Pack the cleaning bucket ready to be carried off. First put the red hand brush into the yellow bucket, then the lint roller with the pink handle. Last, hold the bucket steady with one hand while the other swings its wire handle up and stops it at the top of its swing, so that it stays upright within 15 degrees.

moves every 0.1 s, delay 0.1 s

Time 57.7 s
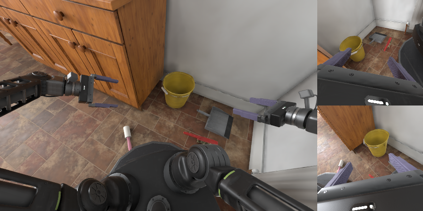C557 R594617329455560567585505553110e571561220 L449616345580553527503541409110e410545252

hold
R498504503498499499500
R495510509494498498500
R491517515489497497500
R488523520486496496500
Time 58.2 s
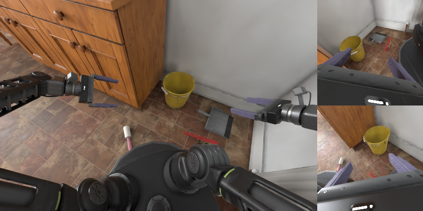C557 R592622332455567559584508554110e573557227 L449616345580554527503541409110e410545252

R487526522484496496500
R486527521484496495500
R485527521485495494500
R484528520485495493500
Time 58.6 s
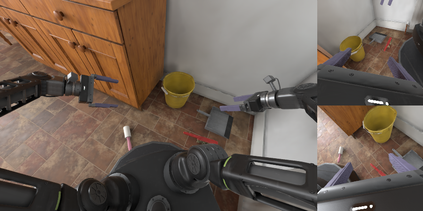C557 R586634342457582538580516558110e576547249 L449616345580554527503541409110e410545251

R484529518485495492500
R483529516486494492500
R482529515486494491500
R482530514487495490500
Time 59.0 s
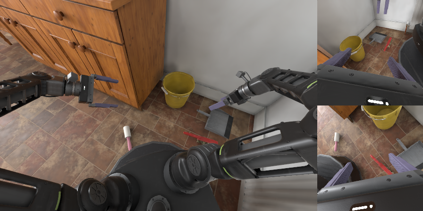C557 R579646349464592517577520560110e573543267 L449616345580554527503541409110e410545251

R481531512488494490500
R481531510488494489500
R481531508489493488500
R482532506490493488500e473508544
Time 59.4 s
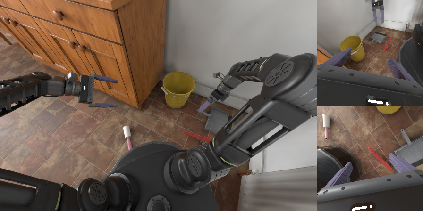C557 R571660354479598495575520564110e566543290 L449617345580554527503541409110e410545251

R482532505491493488500
R482533503491492487496
R484533501492492487500 L500499499
R484533499492492487486
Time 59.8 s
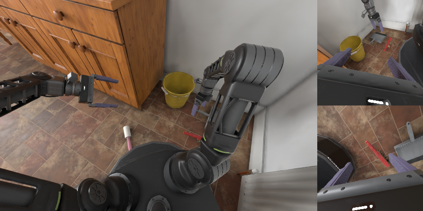C557 R563675356499598478570516570110e553548309 L449617345580554527503541409110e410545251

R485533496493491487500
R487533495494490487483
R488533493494490487500
R490533492495490486494
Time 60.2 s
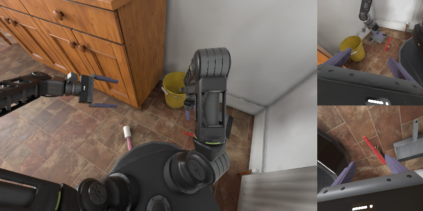C557 R556692354526591468561510578087e531562326 L449617345580554527503541409110e410545251

R492533490496490486500
R495533488496490487500
R497532488496490487500
R500531486496489487500
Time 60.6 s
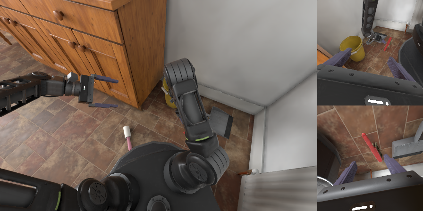C557 R554706349546582467551505586081e516574331 L449617345580554527503541409110e410545251

R502531485497489487500
R504531485498489487500
R504527486498490489500
R503520489498492492500e479532493
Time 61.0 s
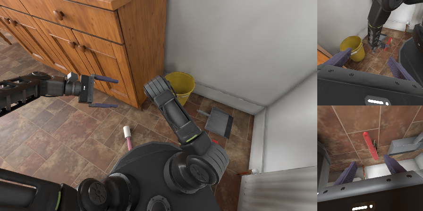C557 R555720343567569473537501593081e498593330 L449617345580554527503541409110e410545251

R502512493499495495500e488520495
R500505497e496507498
R499501499500499500500
R500499500
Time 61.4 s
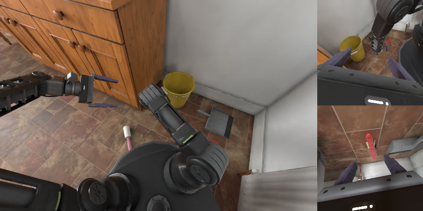C557 R555724340573564476531500595081e492602328 L449616345580553527503541409110e410545251

hold
hold
R500501500
R500506500e500506501 L500505500e500505501
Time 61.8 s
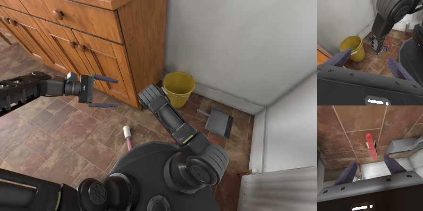C557 R555724341573564476531500595081e492602328 L449616345580553527503541409110e410545251

R500513500e500513500 L500513500e500513501
R500516500e500517500 L501516499e500518500
R500513500e500514500 L501513499e500516499
R500507500 L501507499e500508500
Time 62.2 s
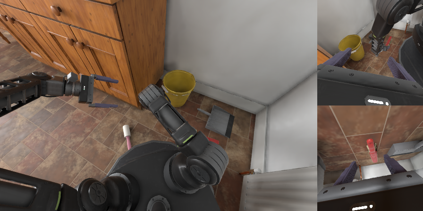C557 R561727336573564476531500595081e497604324 L455619340580553526503541409110e415546247

hold
hold
hold
R504505499500500500496
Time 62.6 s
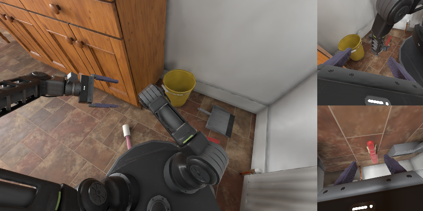C556 R558723341573564476532500595081e494601329 L452615346580553526503541409110e412543253

R508510499500500500488 L500499500
R512514498
R515518498501500500481
R517520498
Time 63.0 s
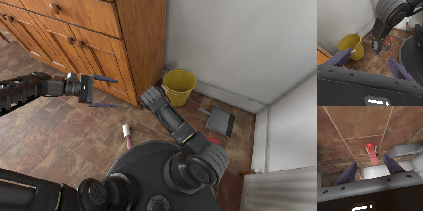C556 R562728341573564476532500595073e495605331 L452615346580553526503541409110e412543253

R516520498500500501486
R516519498
R516519498500499500496
R513516499
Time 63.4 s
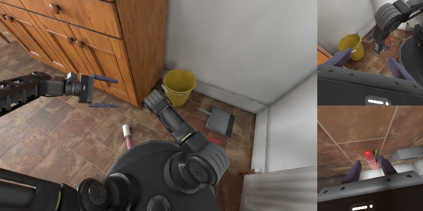C556 R570737340573564475532500595051e498614333 L452615346580553526503541409110e412543253

R509511500
R505505499
hold
R500500500
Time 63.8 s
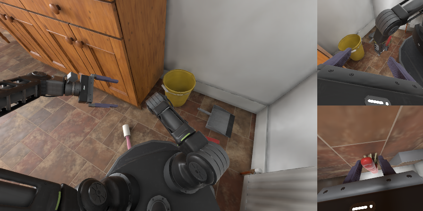C556 R573741339573564476531500595051e500619334 L452615346580553526503541409110e412543253

hold
R500500500501500500460
R500500500501500500460
R500499500500500500460
hold
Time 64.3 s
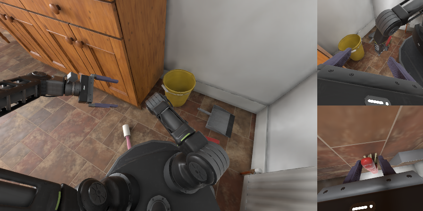C556 R573741339573564476531500595050e500619333 L452615346580553526503541409110e412543253

R500500500500500501460
R500500500500500501463
R500500500500500500500
hold
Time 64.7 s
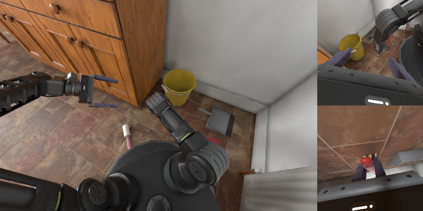C556 R573741339573565476531500595022e500619334 L452615346580553526503541409110e412543253

R500498500
R500490499
R500481500
R499470502
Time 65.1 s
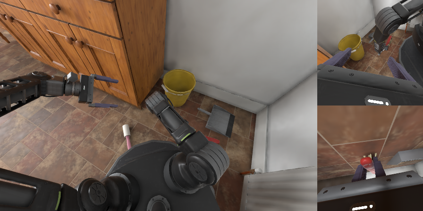C556 R573739339572565477531500595021e500617334 L452615346580553526503541409110e412543253

R498462505500500500500e499465499
R495458513501499503500e504456499
R492456521502498505500e508452497
R491456524502498505500e511452495
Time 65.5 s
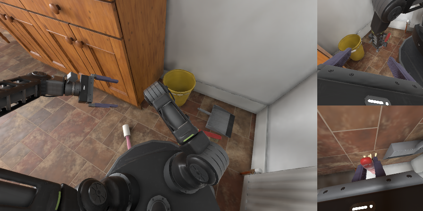C556 R570720345569570480529499596021e501595332 L452615346580553526503541409110e412543253

R491456525502498505500e514454493
R490456526502498506500
R490456526502497506500
R491457526503497506500
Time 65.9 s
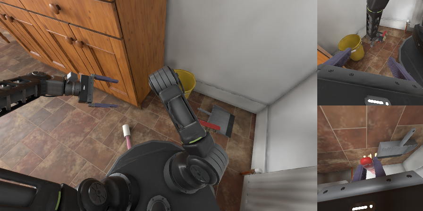C556 R566700357562577485525498597021e508574328 L452615346580553526502541409110e412543253

R490457526503498506500
R490456526502498506500
R489456526502497506500
R490457526503497506500
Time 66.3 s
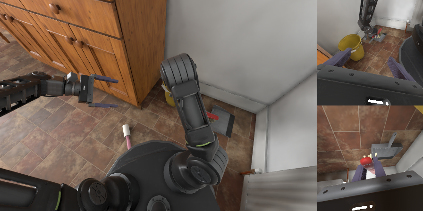C556 R562683367554583490522497597021e516562323 L452615346580553526502541409110e412543253

R490456526503498507500
R490456526502498507500
R490456526503497506500
R490457526503497506500
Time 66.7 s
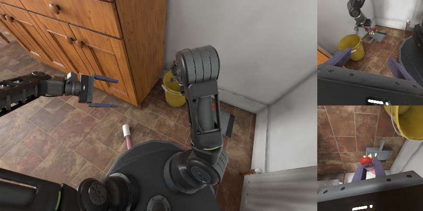C556 R557664379545589496519495598021e526551316 L452615346580553526503541409110e412543253

R489457527503497507500
R487460531503497508500
R486463535504496509500
R484470539505495511500
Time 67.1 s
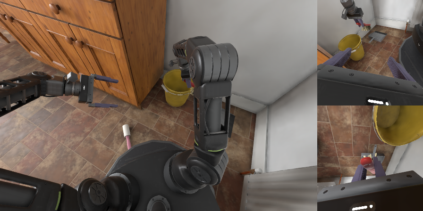C556 R551644394531595503514492599021e535548313 L452615346580553526503541409110e412543253

R481476543506495513500
R480484546506494514500
R480490547507494514500
R480494547507494515500
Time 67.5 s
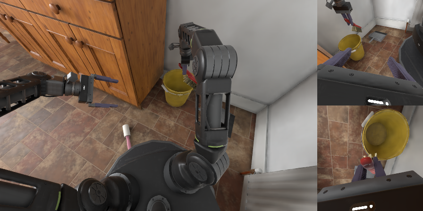C556 R543637412511599512509487599021e538552319 L452615346580554526503541409110e412543253

R480496545507494515500
R484497538506496512500
R488497528505497509500
R493498515
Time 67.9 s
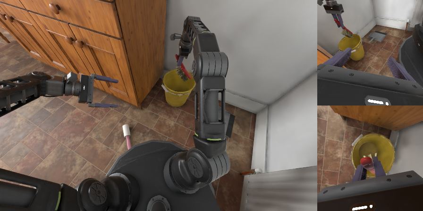C556 R536635430489597520504480598021e542564330 L452615346580554526503541409110e412543253

hold
hold
R500499500
hold
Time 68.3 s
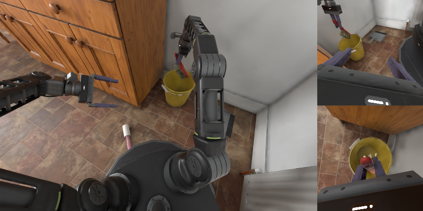C556 R535635432487597522504478598021e542567332 L452615346580554526503541409110e412543253

hold
R500510499
R501524499
R502536500
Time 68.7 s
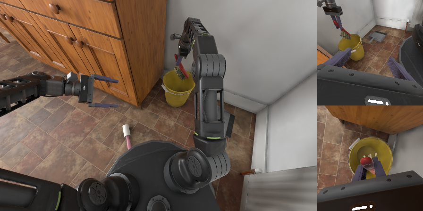C556 R535639432487597522504478598021e542567333 L452615346580554526503541409110e412543253

R502543500
R503547500
R503547500
R503547499
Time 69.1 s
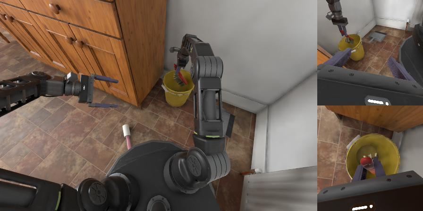C556 R536662432487597522504479598021e543573336 L452615346580554526503541409110e412543253

R503547499
R502547500
R502547499
R499544499
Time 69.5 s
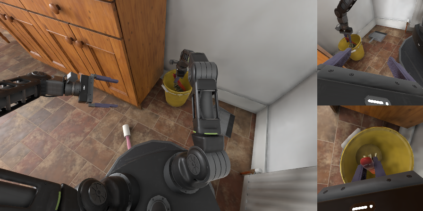C556 R536681432487597522504479598021e543580340 L452615346580554526503541409110e412543253

R497540499
R495536498
R495532498
R495522498
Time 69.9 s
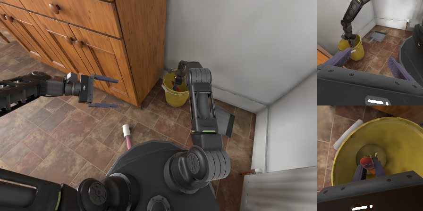C556 R534701432487597522504479598021e542592344 L452615346580554526503541409110e412543253

R497513499500500500519
R499505499
hold
hold
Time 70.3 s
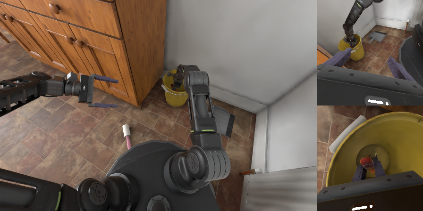C556 R534705431486597522504479598021e542595345 L452615346580554526503541409110e412543253

hold
hold
hold
hold
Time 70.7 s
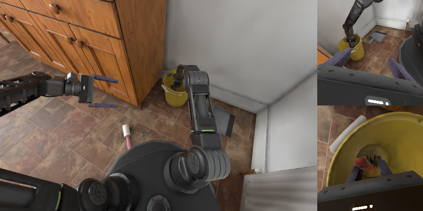C556 R534705431487597522504479598040e542595345 L452615346580554526503541409110e412543253

hold
hold
hold
hold
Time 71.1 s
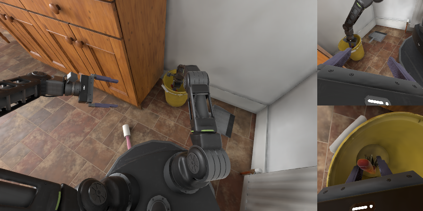C556 R534705431487597522504479598040e542595345 L452615346580554526503541409110e412543253

R500498500
hold
hold
hold
hold
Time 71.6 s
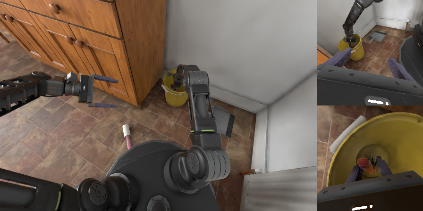C556 R534705432487597522504479598040e542595345 L452615346580554526503541409110e412543253

R501492498 L499506499497497500500
R502483496 L498513499494493500500
R503475496 L497519499492490500500
R503470495 L496524499490487500500
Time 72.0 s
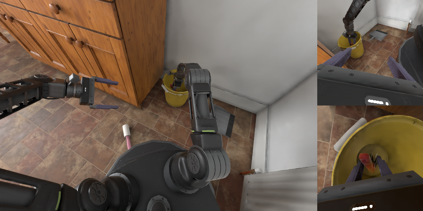C556 R534700430487597522504479598040e542591344 L451619346578555528509535407110e412543253

R502465496 L496526498489486500500
R502461497500500500500 L496526498489486500500
R501459498 L496526499489486500500
R500459498 L495526498489486500500
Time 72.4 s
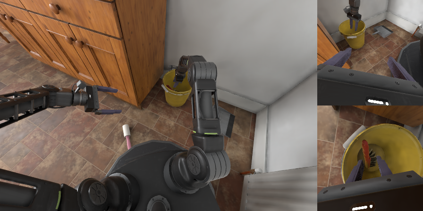C556 R535684429487597522504478597040e543580340 L449631346572560534529519406110e412543252

R500465499 L495527498489486500500
R501473500 L495527498489485501500
R500486500 L495527498490485501500
R500495500 L495526498490486501500
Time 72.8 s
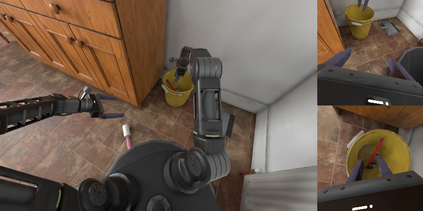C556 R535671429487597522504478597040e543572336 L447643345564566539550503413110e411544254

L495527499490486501500
L495528498490485501500
L495528498490485501500
L495528498491485502500
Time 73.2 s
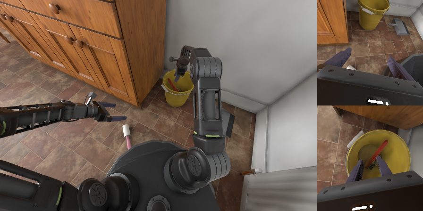C556 R535670429487597522504478598040e543572336 L445658344553574541570489429110e410545258

L494528498491485503500
L494528497491484502500
L494529498492484502500
L495531498492485503500
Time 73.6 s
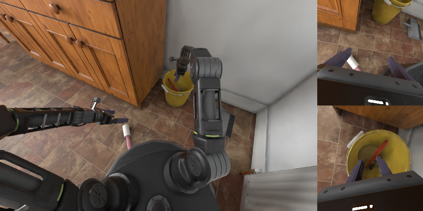C556 R535670429487597522504478598040e543572336 L442671344541581542585483450110e409548264

L494531498492484503500
L494531498493484503500
L494533498494484504500
L494534499494484505500
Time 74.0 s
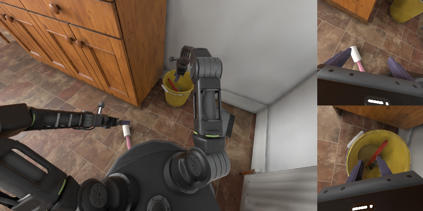C556 R535671429487597522504478598040e543572336 L440684343528587541594483471110e407552271

L494536500495483505500
L494537502496483505500e476539521
L494539504497483505500e483542525
L495542505498483505500e488546528
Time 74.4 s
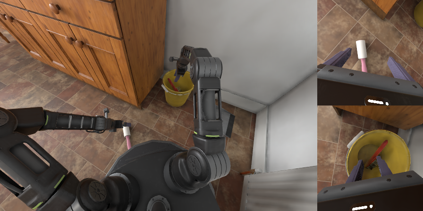C556 R535670429487597522504478598040e543572336 L437701344511592539599489498110e398566280

L494545506499483506500
L494545507499484506500
L495538505499487505500
L497527503499491504500
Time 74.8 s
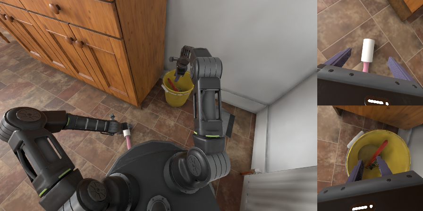C556 R535671429487597522504478598040e543572336 L434723346493593536597498525110e395592295

L498514502500495503500
hold
hold
hold
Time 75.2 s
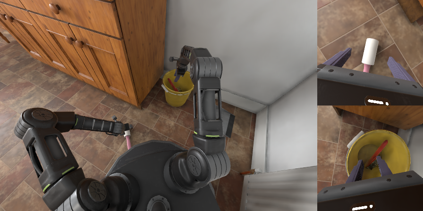C556 R535671429487597522504478598040e543572336 L434726347489593536596500529110e396596297

hold
hold
hold
L500499501
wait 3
L500505501500500500495
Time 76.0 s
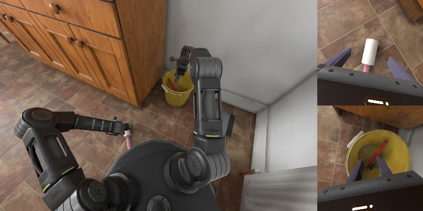C556 R535671429487597522504478598040e543572336 L434726347489593536596500529110e396596297

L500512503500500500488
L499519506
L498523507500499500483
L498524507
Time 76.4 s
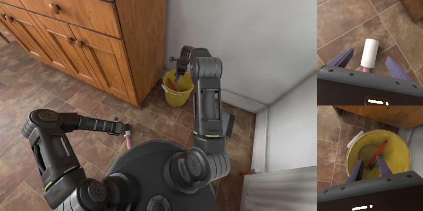C556 R535671429487597522504478598040e543572336 L434733349489593535596500530094e397601299

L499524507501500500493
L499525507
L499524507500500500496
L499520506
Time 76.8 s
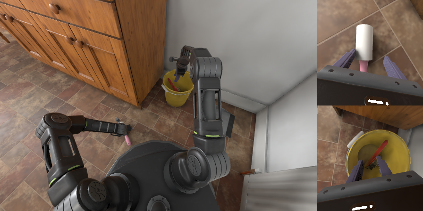C556 R535671429487597522504478598040e543572336 L433746353489593535595500530079e400614302

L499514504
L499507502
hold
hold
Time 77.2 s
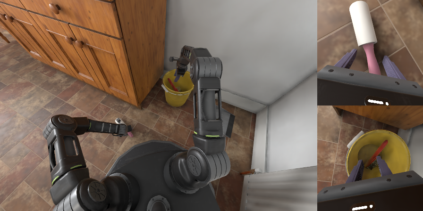C556 R535671429487597522504478598040e543572336 L433750354489593535595500530079e401617302

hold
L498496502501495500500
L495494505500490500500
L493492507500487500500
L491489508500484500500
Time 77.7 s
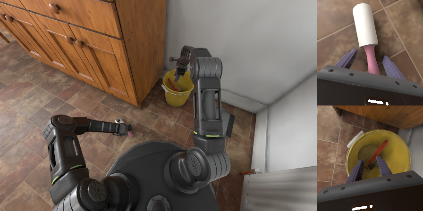C556 R535671429487597522504478598040e543572336 L432749355486593535593500537079e401617302

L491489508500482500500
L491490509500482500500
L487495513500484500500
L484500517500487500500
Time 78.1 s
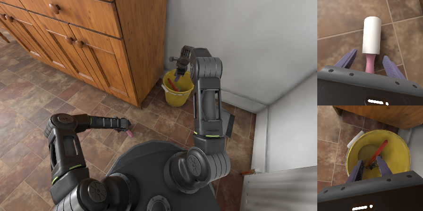C556 R535671429487597522504478598040e543572336 L427744359478593530580500560079e402616303

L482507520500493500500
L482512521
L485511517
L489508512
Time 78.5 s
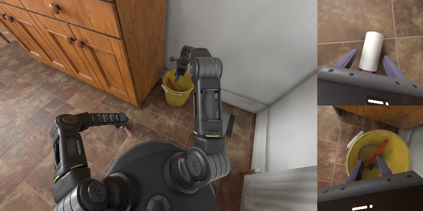C556 R535671429487597522504478598040e543572336 L420747367474593526572500570079e404620304

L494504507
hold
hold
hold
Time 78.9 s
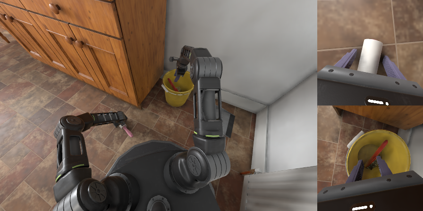C556 R535671429487597522504478598040e543572336 L417750371474593527572500569079e405623305

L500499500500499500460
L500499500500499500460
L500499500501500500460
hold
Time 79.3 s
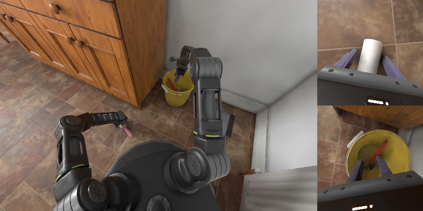C556 R535671429487597522504478598040e543572336 L417750371474593526571500570079e405623305

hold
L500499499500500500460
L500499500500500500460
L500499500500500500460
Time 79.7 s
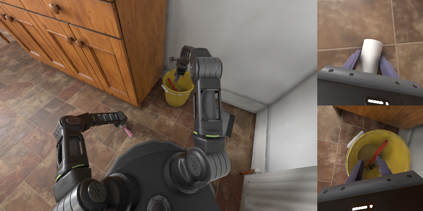C556 R535671429487597522504478598040e543572336 L417750371474593527572500570052e405623304

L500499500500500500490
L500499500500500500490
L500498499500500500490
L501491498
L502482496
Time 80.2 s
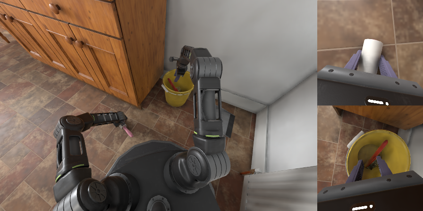C556 R535671429487597522504478598040e543572336 L417749371474593527572500570050e405623304

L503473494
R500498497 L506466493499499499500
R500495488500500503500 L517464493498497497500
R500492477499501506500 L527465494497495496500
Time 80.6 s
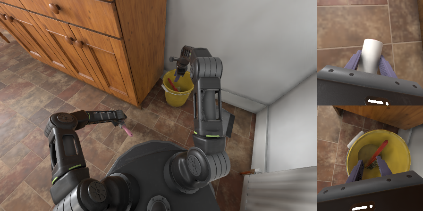C556 R535670428487597522504479598040e543572335 L419738368474593527571499570050e402613303

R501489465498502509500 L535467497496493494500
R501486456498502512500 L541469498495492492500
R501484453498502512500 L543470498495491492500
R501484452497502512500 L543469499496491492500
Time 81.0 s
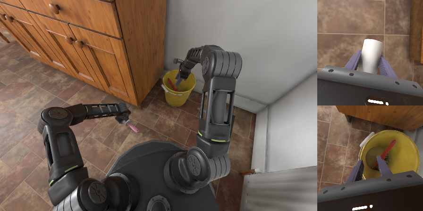C556 R536665411472594521510481598040e554557322 L435722366482597518563497578050e405603305

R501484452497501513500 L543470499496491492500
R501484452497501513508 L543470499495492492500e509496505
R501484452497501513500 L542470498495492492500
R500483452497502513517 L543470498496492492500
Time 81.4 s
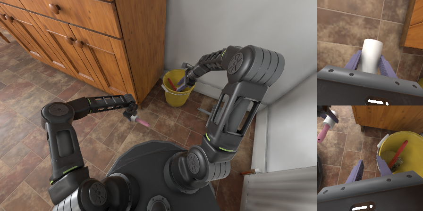C556 R536659393458589519515486598040e562549311 L452711366490599511552496585050e408601306

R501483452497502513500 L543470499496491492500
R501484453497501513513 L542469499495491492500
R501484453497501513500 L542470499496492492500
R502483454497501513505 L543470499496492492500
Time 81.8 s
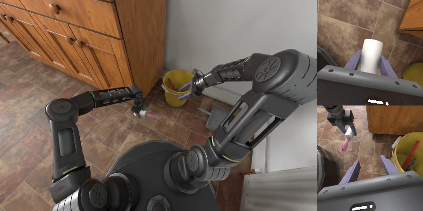C556 R536652370440578518521494598065e569542292 L474696365502600503538497592050e415597310

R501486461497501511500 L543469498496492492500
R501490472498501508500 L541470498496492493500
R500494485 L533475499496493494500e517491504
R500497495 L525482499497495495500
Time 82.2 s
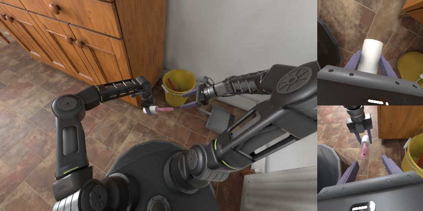C556 R536647355430569518524499597070e571541283 L492683364513599497527499596050e423594312

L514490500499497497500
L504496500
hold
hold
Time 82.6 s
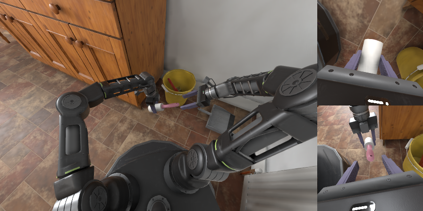C556 R536646354430569517523500597070e570541283 L497679364517599496523500597050e424593312

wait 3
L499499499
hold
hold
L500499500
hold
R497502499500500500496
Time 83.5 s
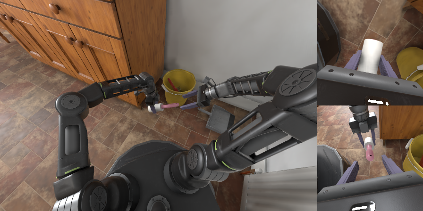C556 R536646354430569517523500597070e570541283 L497679364516599496523500597050e424593312

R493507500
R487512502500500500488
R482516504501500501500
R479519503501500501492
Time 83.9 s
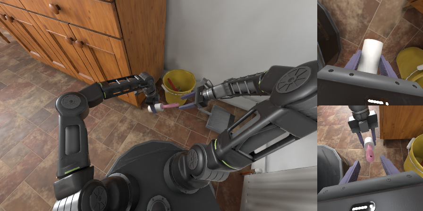C556 R533650355430569517523500597058e570541286 L497679364516599496523500597050e424593312

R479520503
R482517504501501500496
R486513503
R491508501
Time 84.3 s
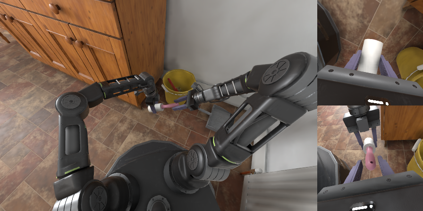C556 R524659357429568518524499597046e569544296 L497679364516599496523500597050e424593312

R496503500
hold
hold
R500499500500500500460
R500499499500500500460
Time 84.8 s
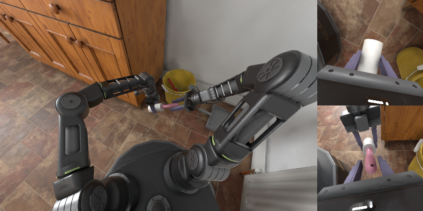C556 R522661357429568518524499597046e569544297 L497679364516599496523500597050e424593312

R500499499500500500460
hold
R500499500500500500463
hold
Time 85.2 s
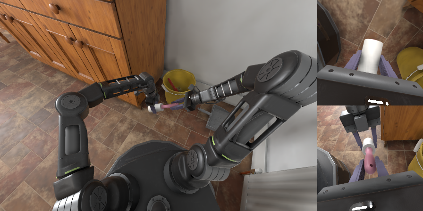C556 R522661357429568518524499597029e569544297 L497680364517599496523500597050e424593312

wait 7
L500499500500500500528
hold
hold
hold
hold
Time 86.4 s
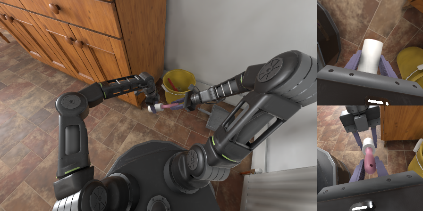C556 R522661357429568518524499597029e569544297 L497679364517599496524500597054e424593312

hold
hold
hold
L499496499
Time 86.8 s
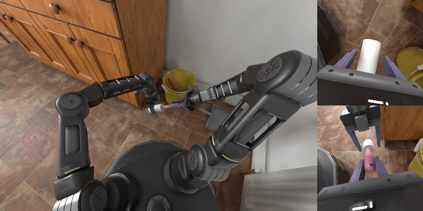C556 R522661357429569518524499597029e569544297 L497679364516599496523500597078e424593312

L498489500
R503496499 L496481500e499487496
R510492497 L495475501e500479493
R516487503499502499500 L495471501e502477493
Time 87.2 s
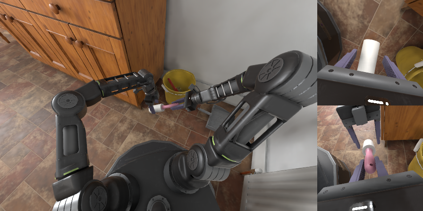C556 R524659357429569518524499597029e570544295 L495672364517599496523500597078e424587310

R520481516497505497500 L495468501e503476492
R519478529495507495500 L495470500e501481492
R515478538494509494500 L495474500e501486493
R513479541494510493500 L497482500e502489495
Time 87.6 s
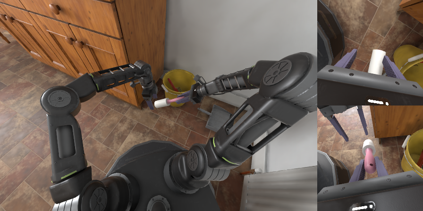C557 R535655361435574518531504595029e572546288 L496664359517599496523500597078e427583302

R513479542494510493500 L499491500
R513479542494511493500
R513480542494511493500
R515483543494511492500
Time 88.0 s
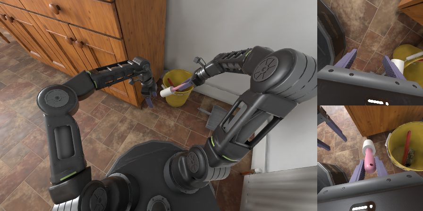C556 R538643385448583519547509588029e567544298 L493657365516599496523500597078e425577306

R517487543493512492500
R517492543493512492500
R518496542493512491500
R519500540493512491500
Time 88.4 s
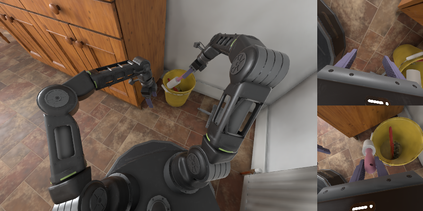C556 R547639406464592516565512575029e559552316 L493658365516599496523500597078e425577306

R520502539493513492500
R518503535494511492500
R514503528496508493500
R508501518498506496500
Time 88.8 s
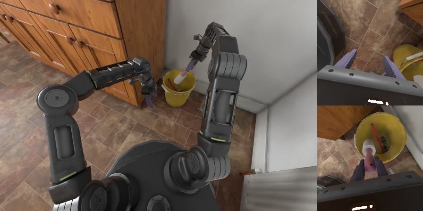C556 R554641420477597510576512564029e555564329 L493658365516599496523500597078e425577306

hold
hold
hold
hold
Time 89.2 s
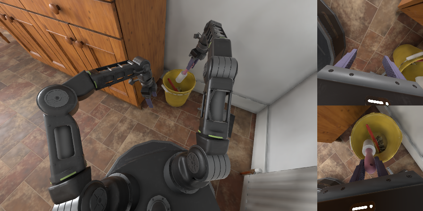C556 R556641423479597510579511560029e553570333 L493658365516599496523500597078e425577306

R497509500500501500500
R493522500499503499500
R489535500499504499500
R487542500499505499500
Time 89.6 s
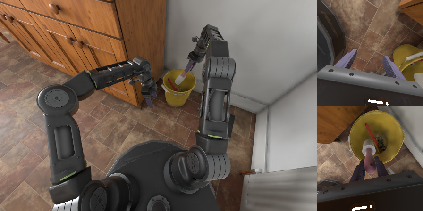C556 R554648424481598510581510558029e552571334 L493658365516599496523500597078e425577306

R487545500498506499500
R487546500498506498500
R487546500499506498500
R487545501499506499500
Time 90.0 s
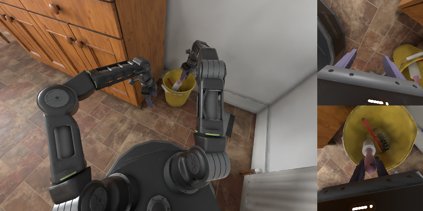C556 R548670424484598508586510550029e548576338 L493658365516599496523500597078e425577306

R487545500499506499500
R488545499499505499500
R493543498499503499500
R499541497499502499500
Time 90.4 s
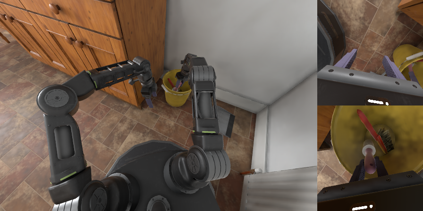C556 R543691424486599507590510543029e544586342 L493658365516599496523500597078e425577306

R502537496
R503532495
R502522497
R502513498501500500518
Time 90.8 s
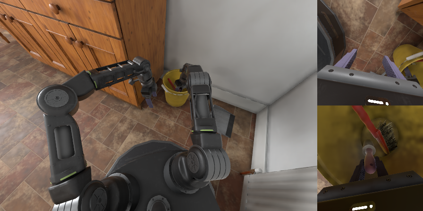C556 R543707422487599506590509541029e544596345 L493658365516599496523500597078e425577306

R501505499
hold
hold
hold
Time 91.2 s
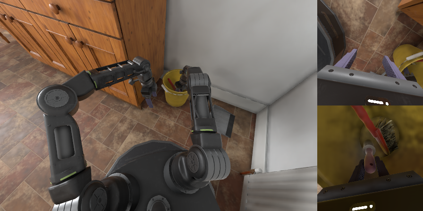C556 R544709422487599507591509542036e544599345 L493658365516599496523500597078e425577306

hold
hold
hold
hold
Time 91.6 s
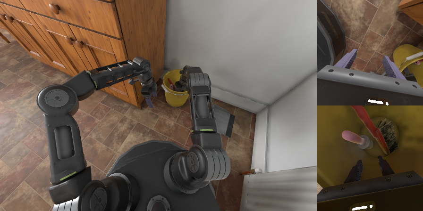C556 R544709422487599507590509542047e544598345 L493658365516599496523500597078e425577306

hold
hold
hold
hold
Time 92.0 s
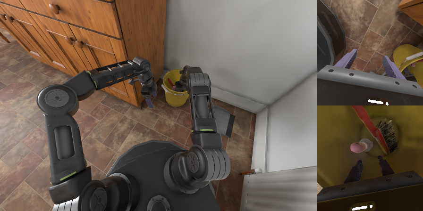C556 R544709422487599507590509542047e544598345 L493658365516599496523500597078e425577306

hold
hold
hold
hold
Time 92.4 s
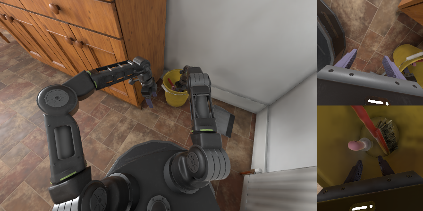C556 R544709422487599507590509542047e544598345 L493658365516599496523500597078e425577306

hold
hold
hold
hold
R501490499 L498500499502503502500
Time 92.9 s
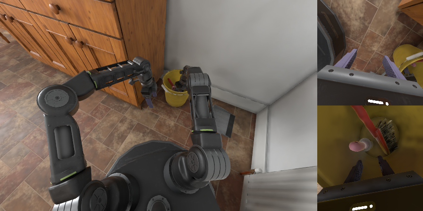C556 R544709422487599507590509542047e544598345 L493658365516599496523500597078e425577306

R502480498 L496501498504507505500e506491497
R503470498 L495502497506511507500e510485495
R503464498 L494504496508513509500
R502456499 L493505496508514510500
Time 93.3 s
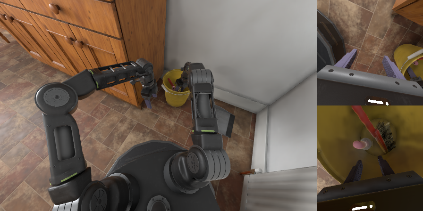C556 R545700422487599508591509542047e545592344 L491659364508600501536496593078e427573305

R501451499 L494505496507514510500
R505450501502501501500 L494505496507514510500
R509453505505503502500 L494505496508514509500
R515469511509504503500 L495505496507514509500
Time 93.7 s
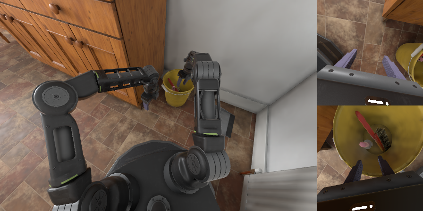C556 R548676423485598512591509540047e546576337 L488662362493599514558492581078e430568303

R522487515513506505500 L494504496507514510500
R525498517515507506500 L495504496506515510500
R525501518516507506500 L495504496506515510500
R525503518516506506500 L494505496506514510500
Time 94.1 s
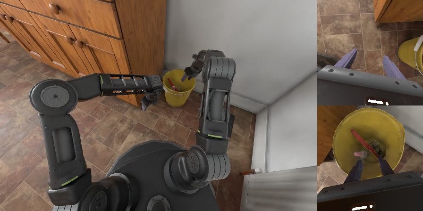C556 R558674430480592534594509533047e556571334 L486664361483595526576496565078e432565301

R526503518516506506497 L495504496505514509500
R526502517516507506500 L496504497505515510500
R526503517516507505496 L496504499505515510500
R527502518516507505500 L497504501505515510500
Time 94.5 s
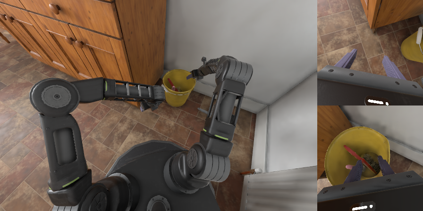C556 R568676437477581554596510526047e566573332 L484666359477590537588503548078e434563300

R526502516516507506500 L498505502505515510500
R522500513514506505500e542523487 L499505504505514510500
R517499510510504504500e533522489 L499505506505514510500
R509498506506502502500 L500504508504515510500
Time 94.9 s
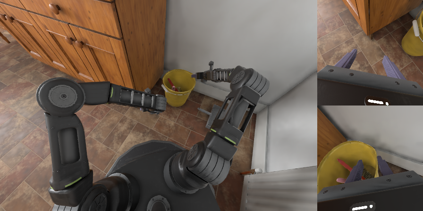C556 R578677443478567571597512519043e582581327 L483669361473583549595514528078e438563300

R503499502 L501505509504515510500
L502505511505514510500
L502505513505515510500
L503505513505515510500
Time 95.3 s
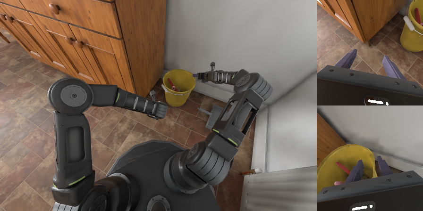C556 R580677445478564574597512519043e587584326 L484671366473575561596529507078e442565302

L503505513505514510497
L503505513505514511500
L503505513505515511489
L503505513505515510500
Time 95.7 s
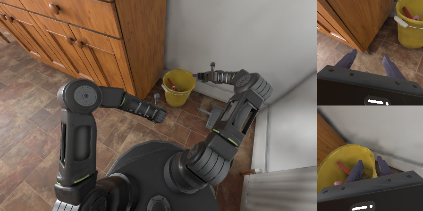C556 R580677445478564574597512519043e587584326 L485674372476566571589544488075e446567304

L504505513505514510489
L504505513505514511500
L504505513505514511492
L504505513506514510500
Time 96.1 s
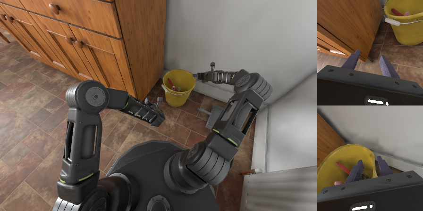C556 R580677445478564574597512519043e587584326 L487677378483557580576560474055e449571306

L504505513506514510492
L504506513506514511500
L504506513506514511500
L505507512507514510500
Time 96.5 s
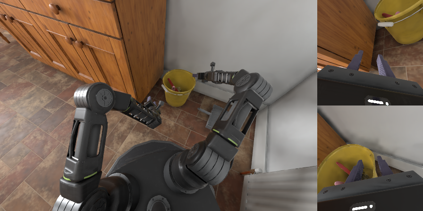C556 R580677445478564574597512519043e587584326 L489680385494546588555576464043e453576309

L505507512507514510500
L505507512507513511500
L505508513508513511500
L505508513508513510500
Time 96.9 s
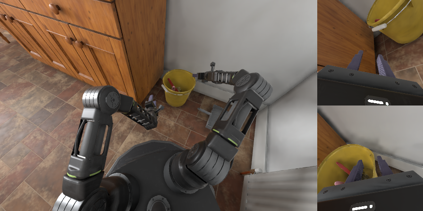C556 R580677444478564574597512519043e587584326 L492683390504537593536586464043e455581311

L504509512508513510500
L504509512508513510500
L505509512508513510500
L504507510507510509500
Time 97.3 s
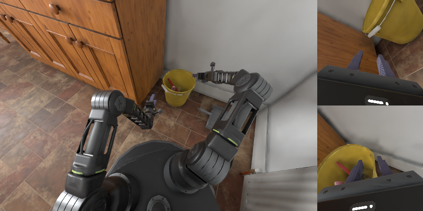C556 R580677444478564574597512519043e587584326 L494688396518527594515594470043e457589314

L503505506505507506500
L502502503502504503500
hold
hold
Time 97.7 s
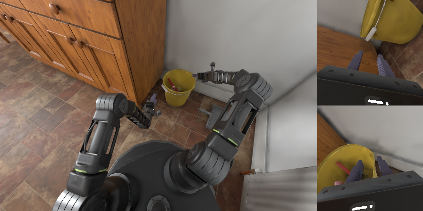C556 R580677444478564574597512519043e587584326 L495690399524524594505597475043e458594315

hold
R499505502
R498511505500501500500
R497517507
R497520510
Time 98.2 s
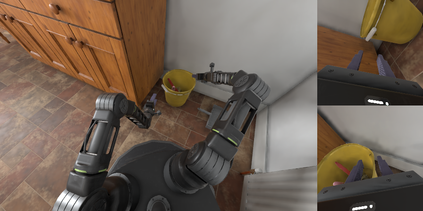C556 R579680446478564574598512518043e586589328 L495690399524524594505597474043e458594315

R497524510501501500500
R497523510501502500500
R499518508
R498512506
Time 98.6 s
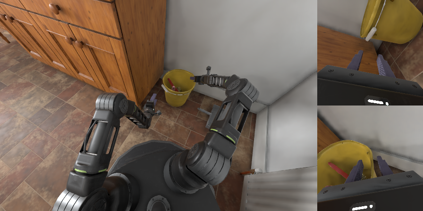C556 R578690450479564574598513517043e585597331 L495690399524524594505597474043e458594315

R499506503
hold
hold
R500498500500501500460
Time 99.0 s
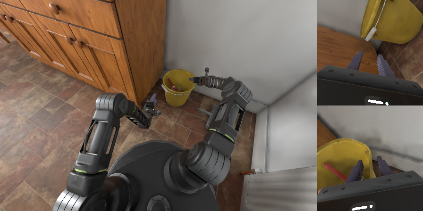C556 R578694452479563574598513517043e584601333 L495690399524524594505597474043e458594315

R500498500500500500460
R500498499500500500460
R500499499
R500499500500500499461
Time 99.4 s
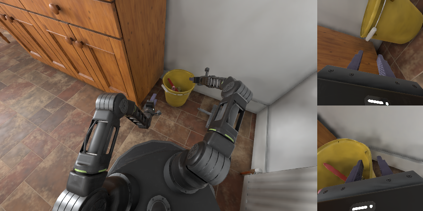C556 R578694452479564574598513516038e584601333 L495690399524524594505597474043e458594315

hold
R499498499500500500500
R500498499
hold
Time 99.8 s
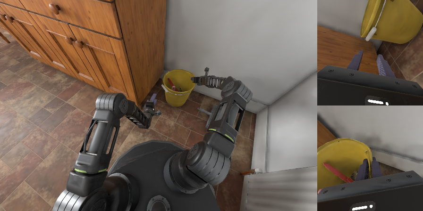C556 R577694452480564574598512516010e584601333 L495690399524524594505597474043e458594315

hold
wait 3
R501497501
hold
hold
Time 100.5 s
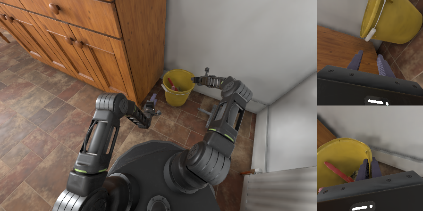C556 R577694452479564574598513516009e583601333 L495690399524524594505597474043e458594315

hold
R500497494501503499500
R498497487501506499500
R495499480500508500500
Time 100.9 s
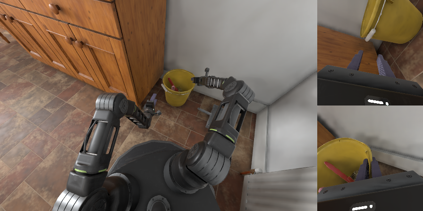C556 R578694450482564575598512513009e585600332 L495690399524524594505597474043e458594315

R493500475500509500500
R493500473500508500500
R493498474500508501500
R491498475500508501500
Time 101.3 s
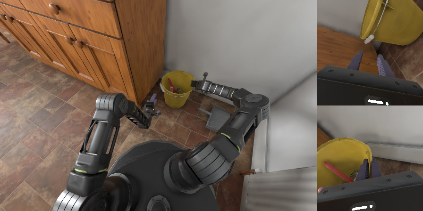C556 R576694440494564576599512498009e600606319 L495690399524524594505597474043e458594315

R492498476501508500500
R493500480501506500500
R495501487500504500500
R496501493
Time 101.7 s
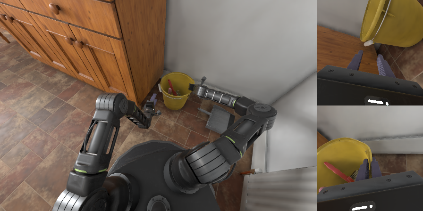C556 R573693430504564577598513484009e606612311 L495690399524524594505597474043e458594315

hold
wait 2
R500499500501500499500
hold
L501500502500501500500
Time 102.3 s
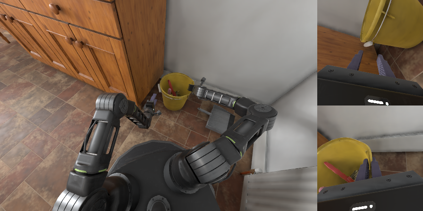C556 R573694429504564576598513484009e607612311 L495690399524524594505597474043e458594315

L502501507
L504502513
L507502518500501500500
L508503521
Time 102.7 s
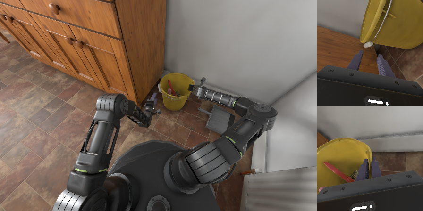C556 R573694429504564576598513484009e607612311 L496691402525524594505597474043e458596315

L508503522500501500500
L508503521
L508503521500501500500
L507503519500502500494
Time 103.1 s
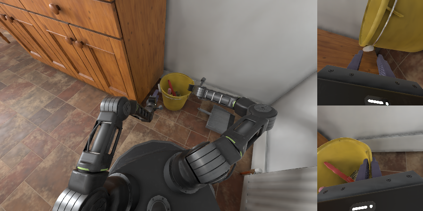C556 R573694429504564576598513484009e607612311 L500693412526524593504597474043e460601316

L506502514
L503501509
hold
L500499500
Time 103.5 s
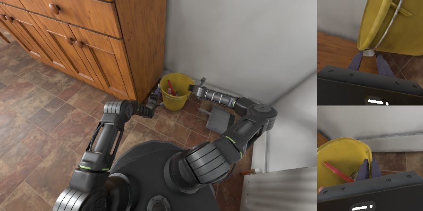C556 R573694429504564576598513484009e607612311 L503694419528524593504597474038e460606316

L500499499500500500495
R500498500
hold
hold
L500494500500500504500
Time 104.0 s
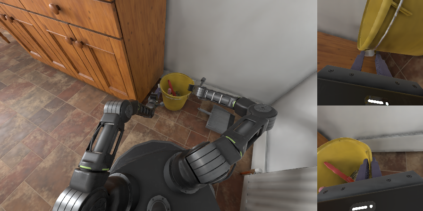C556 R573694429504564576598513484009e607612311 L503694419528524593504596474032e460606316

L500488500499500508500
L500484500498500510500e513478495
L501482500498500512500e515476493
L502478500500500515500
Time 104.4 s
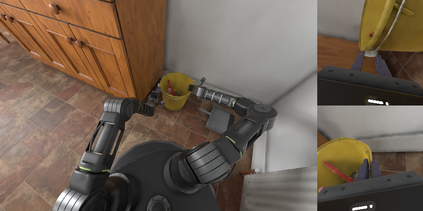C556 R573694429504564576598513484009e607612311 L503690419526528593494596473033e463600315

L503476501501501517500
L506476502501502516500
L508476503502503514496
L511478503502506512500
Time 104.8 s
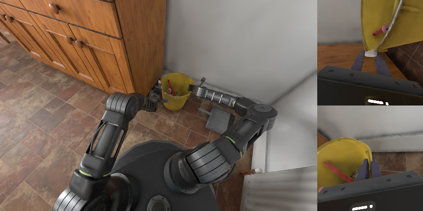C556 R573694429504564576598513484009e606612311 L505679419520533592468591474033e472588310

L513479504501507509493
L515480505501508508500
L517482505501508508500
L517483505500508508500
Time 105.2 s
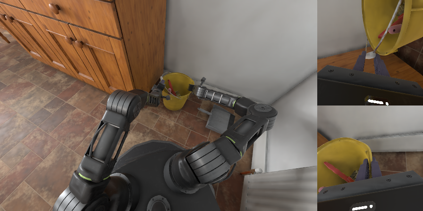C556 R573694429504564576598513484009e606612311 L510671421524534591454586480026e473584308

L518483504500509508497
L518484503500509507500
L518485503499508507500
L519486503498507507500
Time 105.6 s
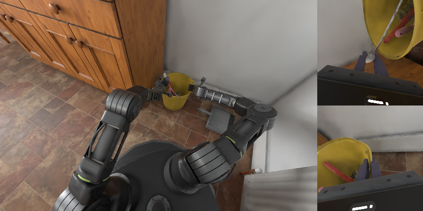C556 R573694429504564576598513484009e606612311 L518665423531538587441580487023e473581306

L519488502496506507500
L520489502495506508500
L521490503495505508500
L520492503494504507500
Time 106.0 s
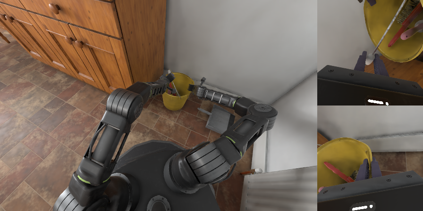C556 R572694429504564576598513484009e606612311 L527659424535546582431571489023e475580305

L521493502494504507500
L522495502494504507500
L521497502494504507500
L517498502496503506500
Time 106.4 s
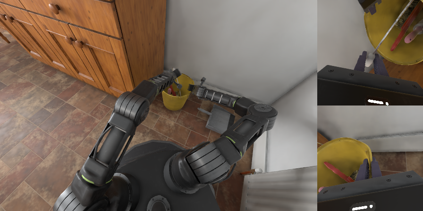C556 R572694429504564576598513484009e606612311 L538657426534559573421561487023e481587305

L512498501497502504500
L506498500
hold
L500499499
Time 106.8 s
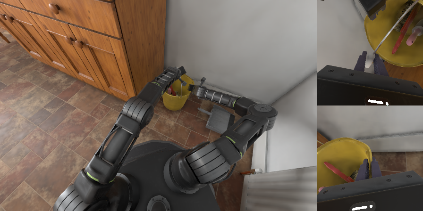C556 R572694429504564576598513484009e606611311 L542657426532564570418556487023e483592306

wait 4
L500498499
hold
hold
hold
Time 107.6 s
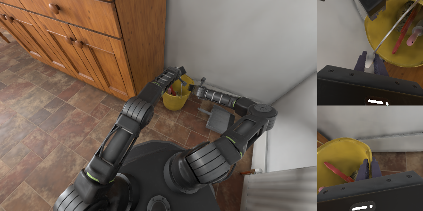C556 R572694429504564576598513484009e606612311 L542657426532564570418556487023e483591306

L499498499500500500525
hold
L500499500
hold
hold
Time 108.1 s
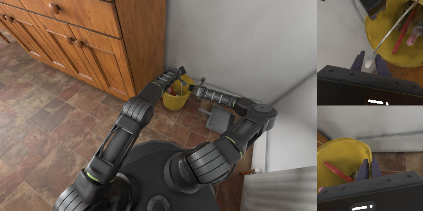C556 R572694429504564576598513484009e606612311 L542657426532564570418556487038e483591306

hold
hold
hold
L499495496
L497490492
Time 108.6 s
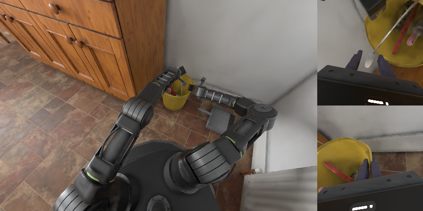C556 R572694429504564576598513484009e606612311 L542657426532564570418556487048e483592306

L494483488
L492479484
L491475480
L489472477
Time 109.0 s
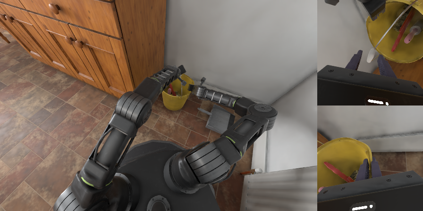C556 R572694429504564576598513484009e606612311 L539648419532563570418556487048e481576300

L488470474
L487470472
L488473474
L491478479
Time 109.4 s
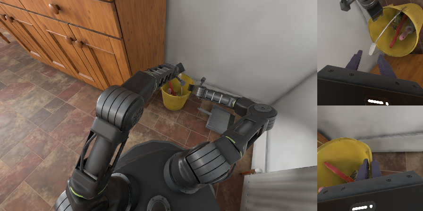C556 R572694429504564576598513484009e606612311 L534635408533563570418556487048e477560290

L494486487
hold
hold
L500499499
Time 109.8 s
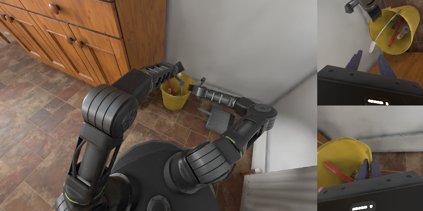C556 R572694429504564577598513484009e606612311 L532632405532563570418556487048e475556286

hold
R500498502501499499500
R502497506501497499500
R503496511501496499500
R505496515501495499500
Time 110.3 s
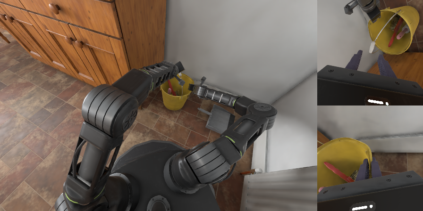C556 R573694431501564576598513487009e606611312 L532632404532564570418556487048e475556286

R505496517501494499500
R506497517501494499500
R504498518501494499500
R504498518501494498500
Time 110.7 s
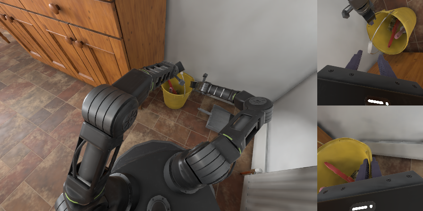C556 R575693439491565576599514499009e601605318 L532632404532564570418556487048e476556286

R504498517501494498500
R504499517501494499500
R504498518501494499500
R505498519502495498500
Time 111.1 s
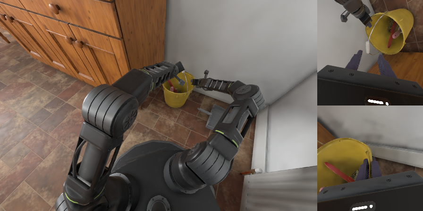C556 R576693447483565574598515510009e588597329 L532632404532564570418556487048e476556286

R505498517502496498500
R504499512501497498500
R503499507
R502498503502500499500
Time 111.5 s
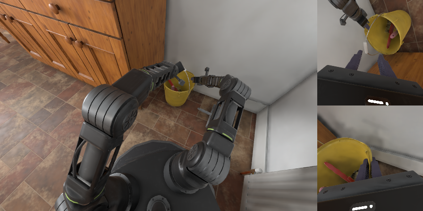C556 R577693452479564573598513516009e581598334 L532632404532564570418556487048e476556286

hold
R500498501
hold
R500498501501500499532
hold
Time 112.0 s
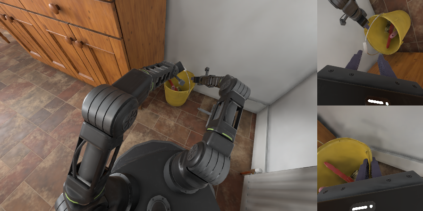C556 R577694452479564574598513516009e581599334 L532632404532564570418556487048e476556286

hold
hold
hold
hold
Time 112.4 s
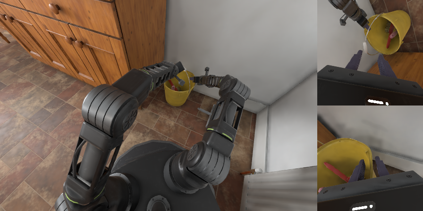C556 R577693452480564574598512516041e581599334 L532632404532564570418556487048e476556286

hold
hold
R500495498
R501488495
R503480491
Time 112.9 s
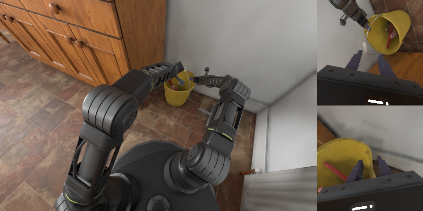C556 R578693452480564574598512516041e581598334 L532632404532564570418556487048e476556286

R503473489
R507469486
R512468482
R516468479
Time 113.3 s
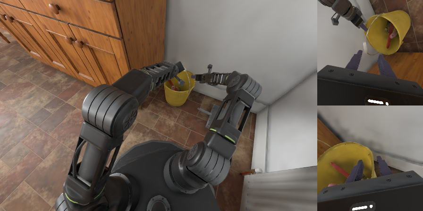C556 R581681446480564574598512516041e585584327 L532632404532564570418556487048e476556286

R521469477
R522473479
R518478483
R511486488
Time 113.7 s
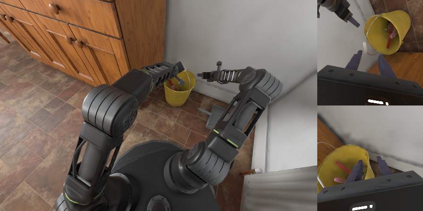C556 R588669438480564575598512516041e586575321 L532632404532564570418556487048e476556286

R504494495
hold
hold
hold
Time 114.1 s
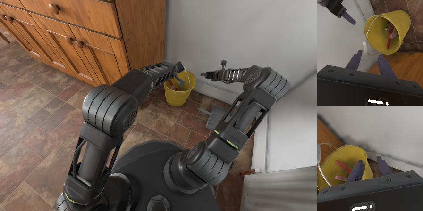C556 R591666435480564574598512516041e586572319 L532632404532564570418556487048e476556286

hold
hold
R499499499
hold
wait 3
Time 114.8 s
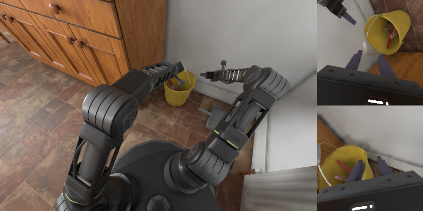C556 R591666435480564574598512516041e586572319 L532632404532564570418556487048e476556286

hold
hold
hold
hold
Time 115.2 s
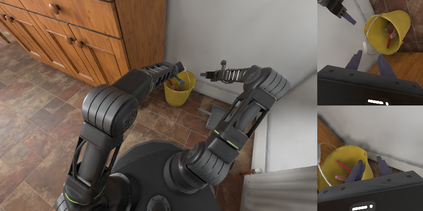C556 R591666435480564574598512516041e586572319 L532632404532564570418556487048e476556286

hold
hold
hold
hold
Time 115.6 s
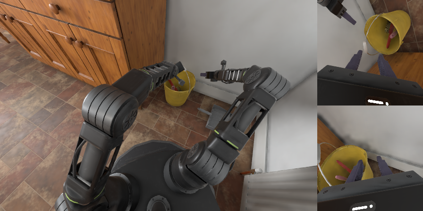C556 R591666435480564574598512516041e586572319 L532632404532564570418556487048e476556286

done
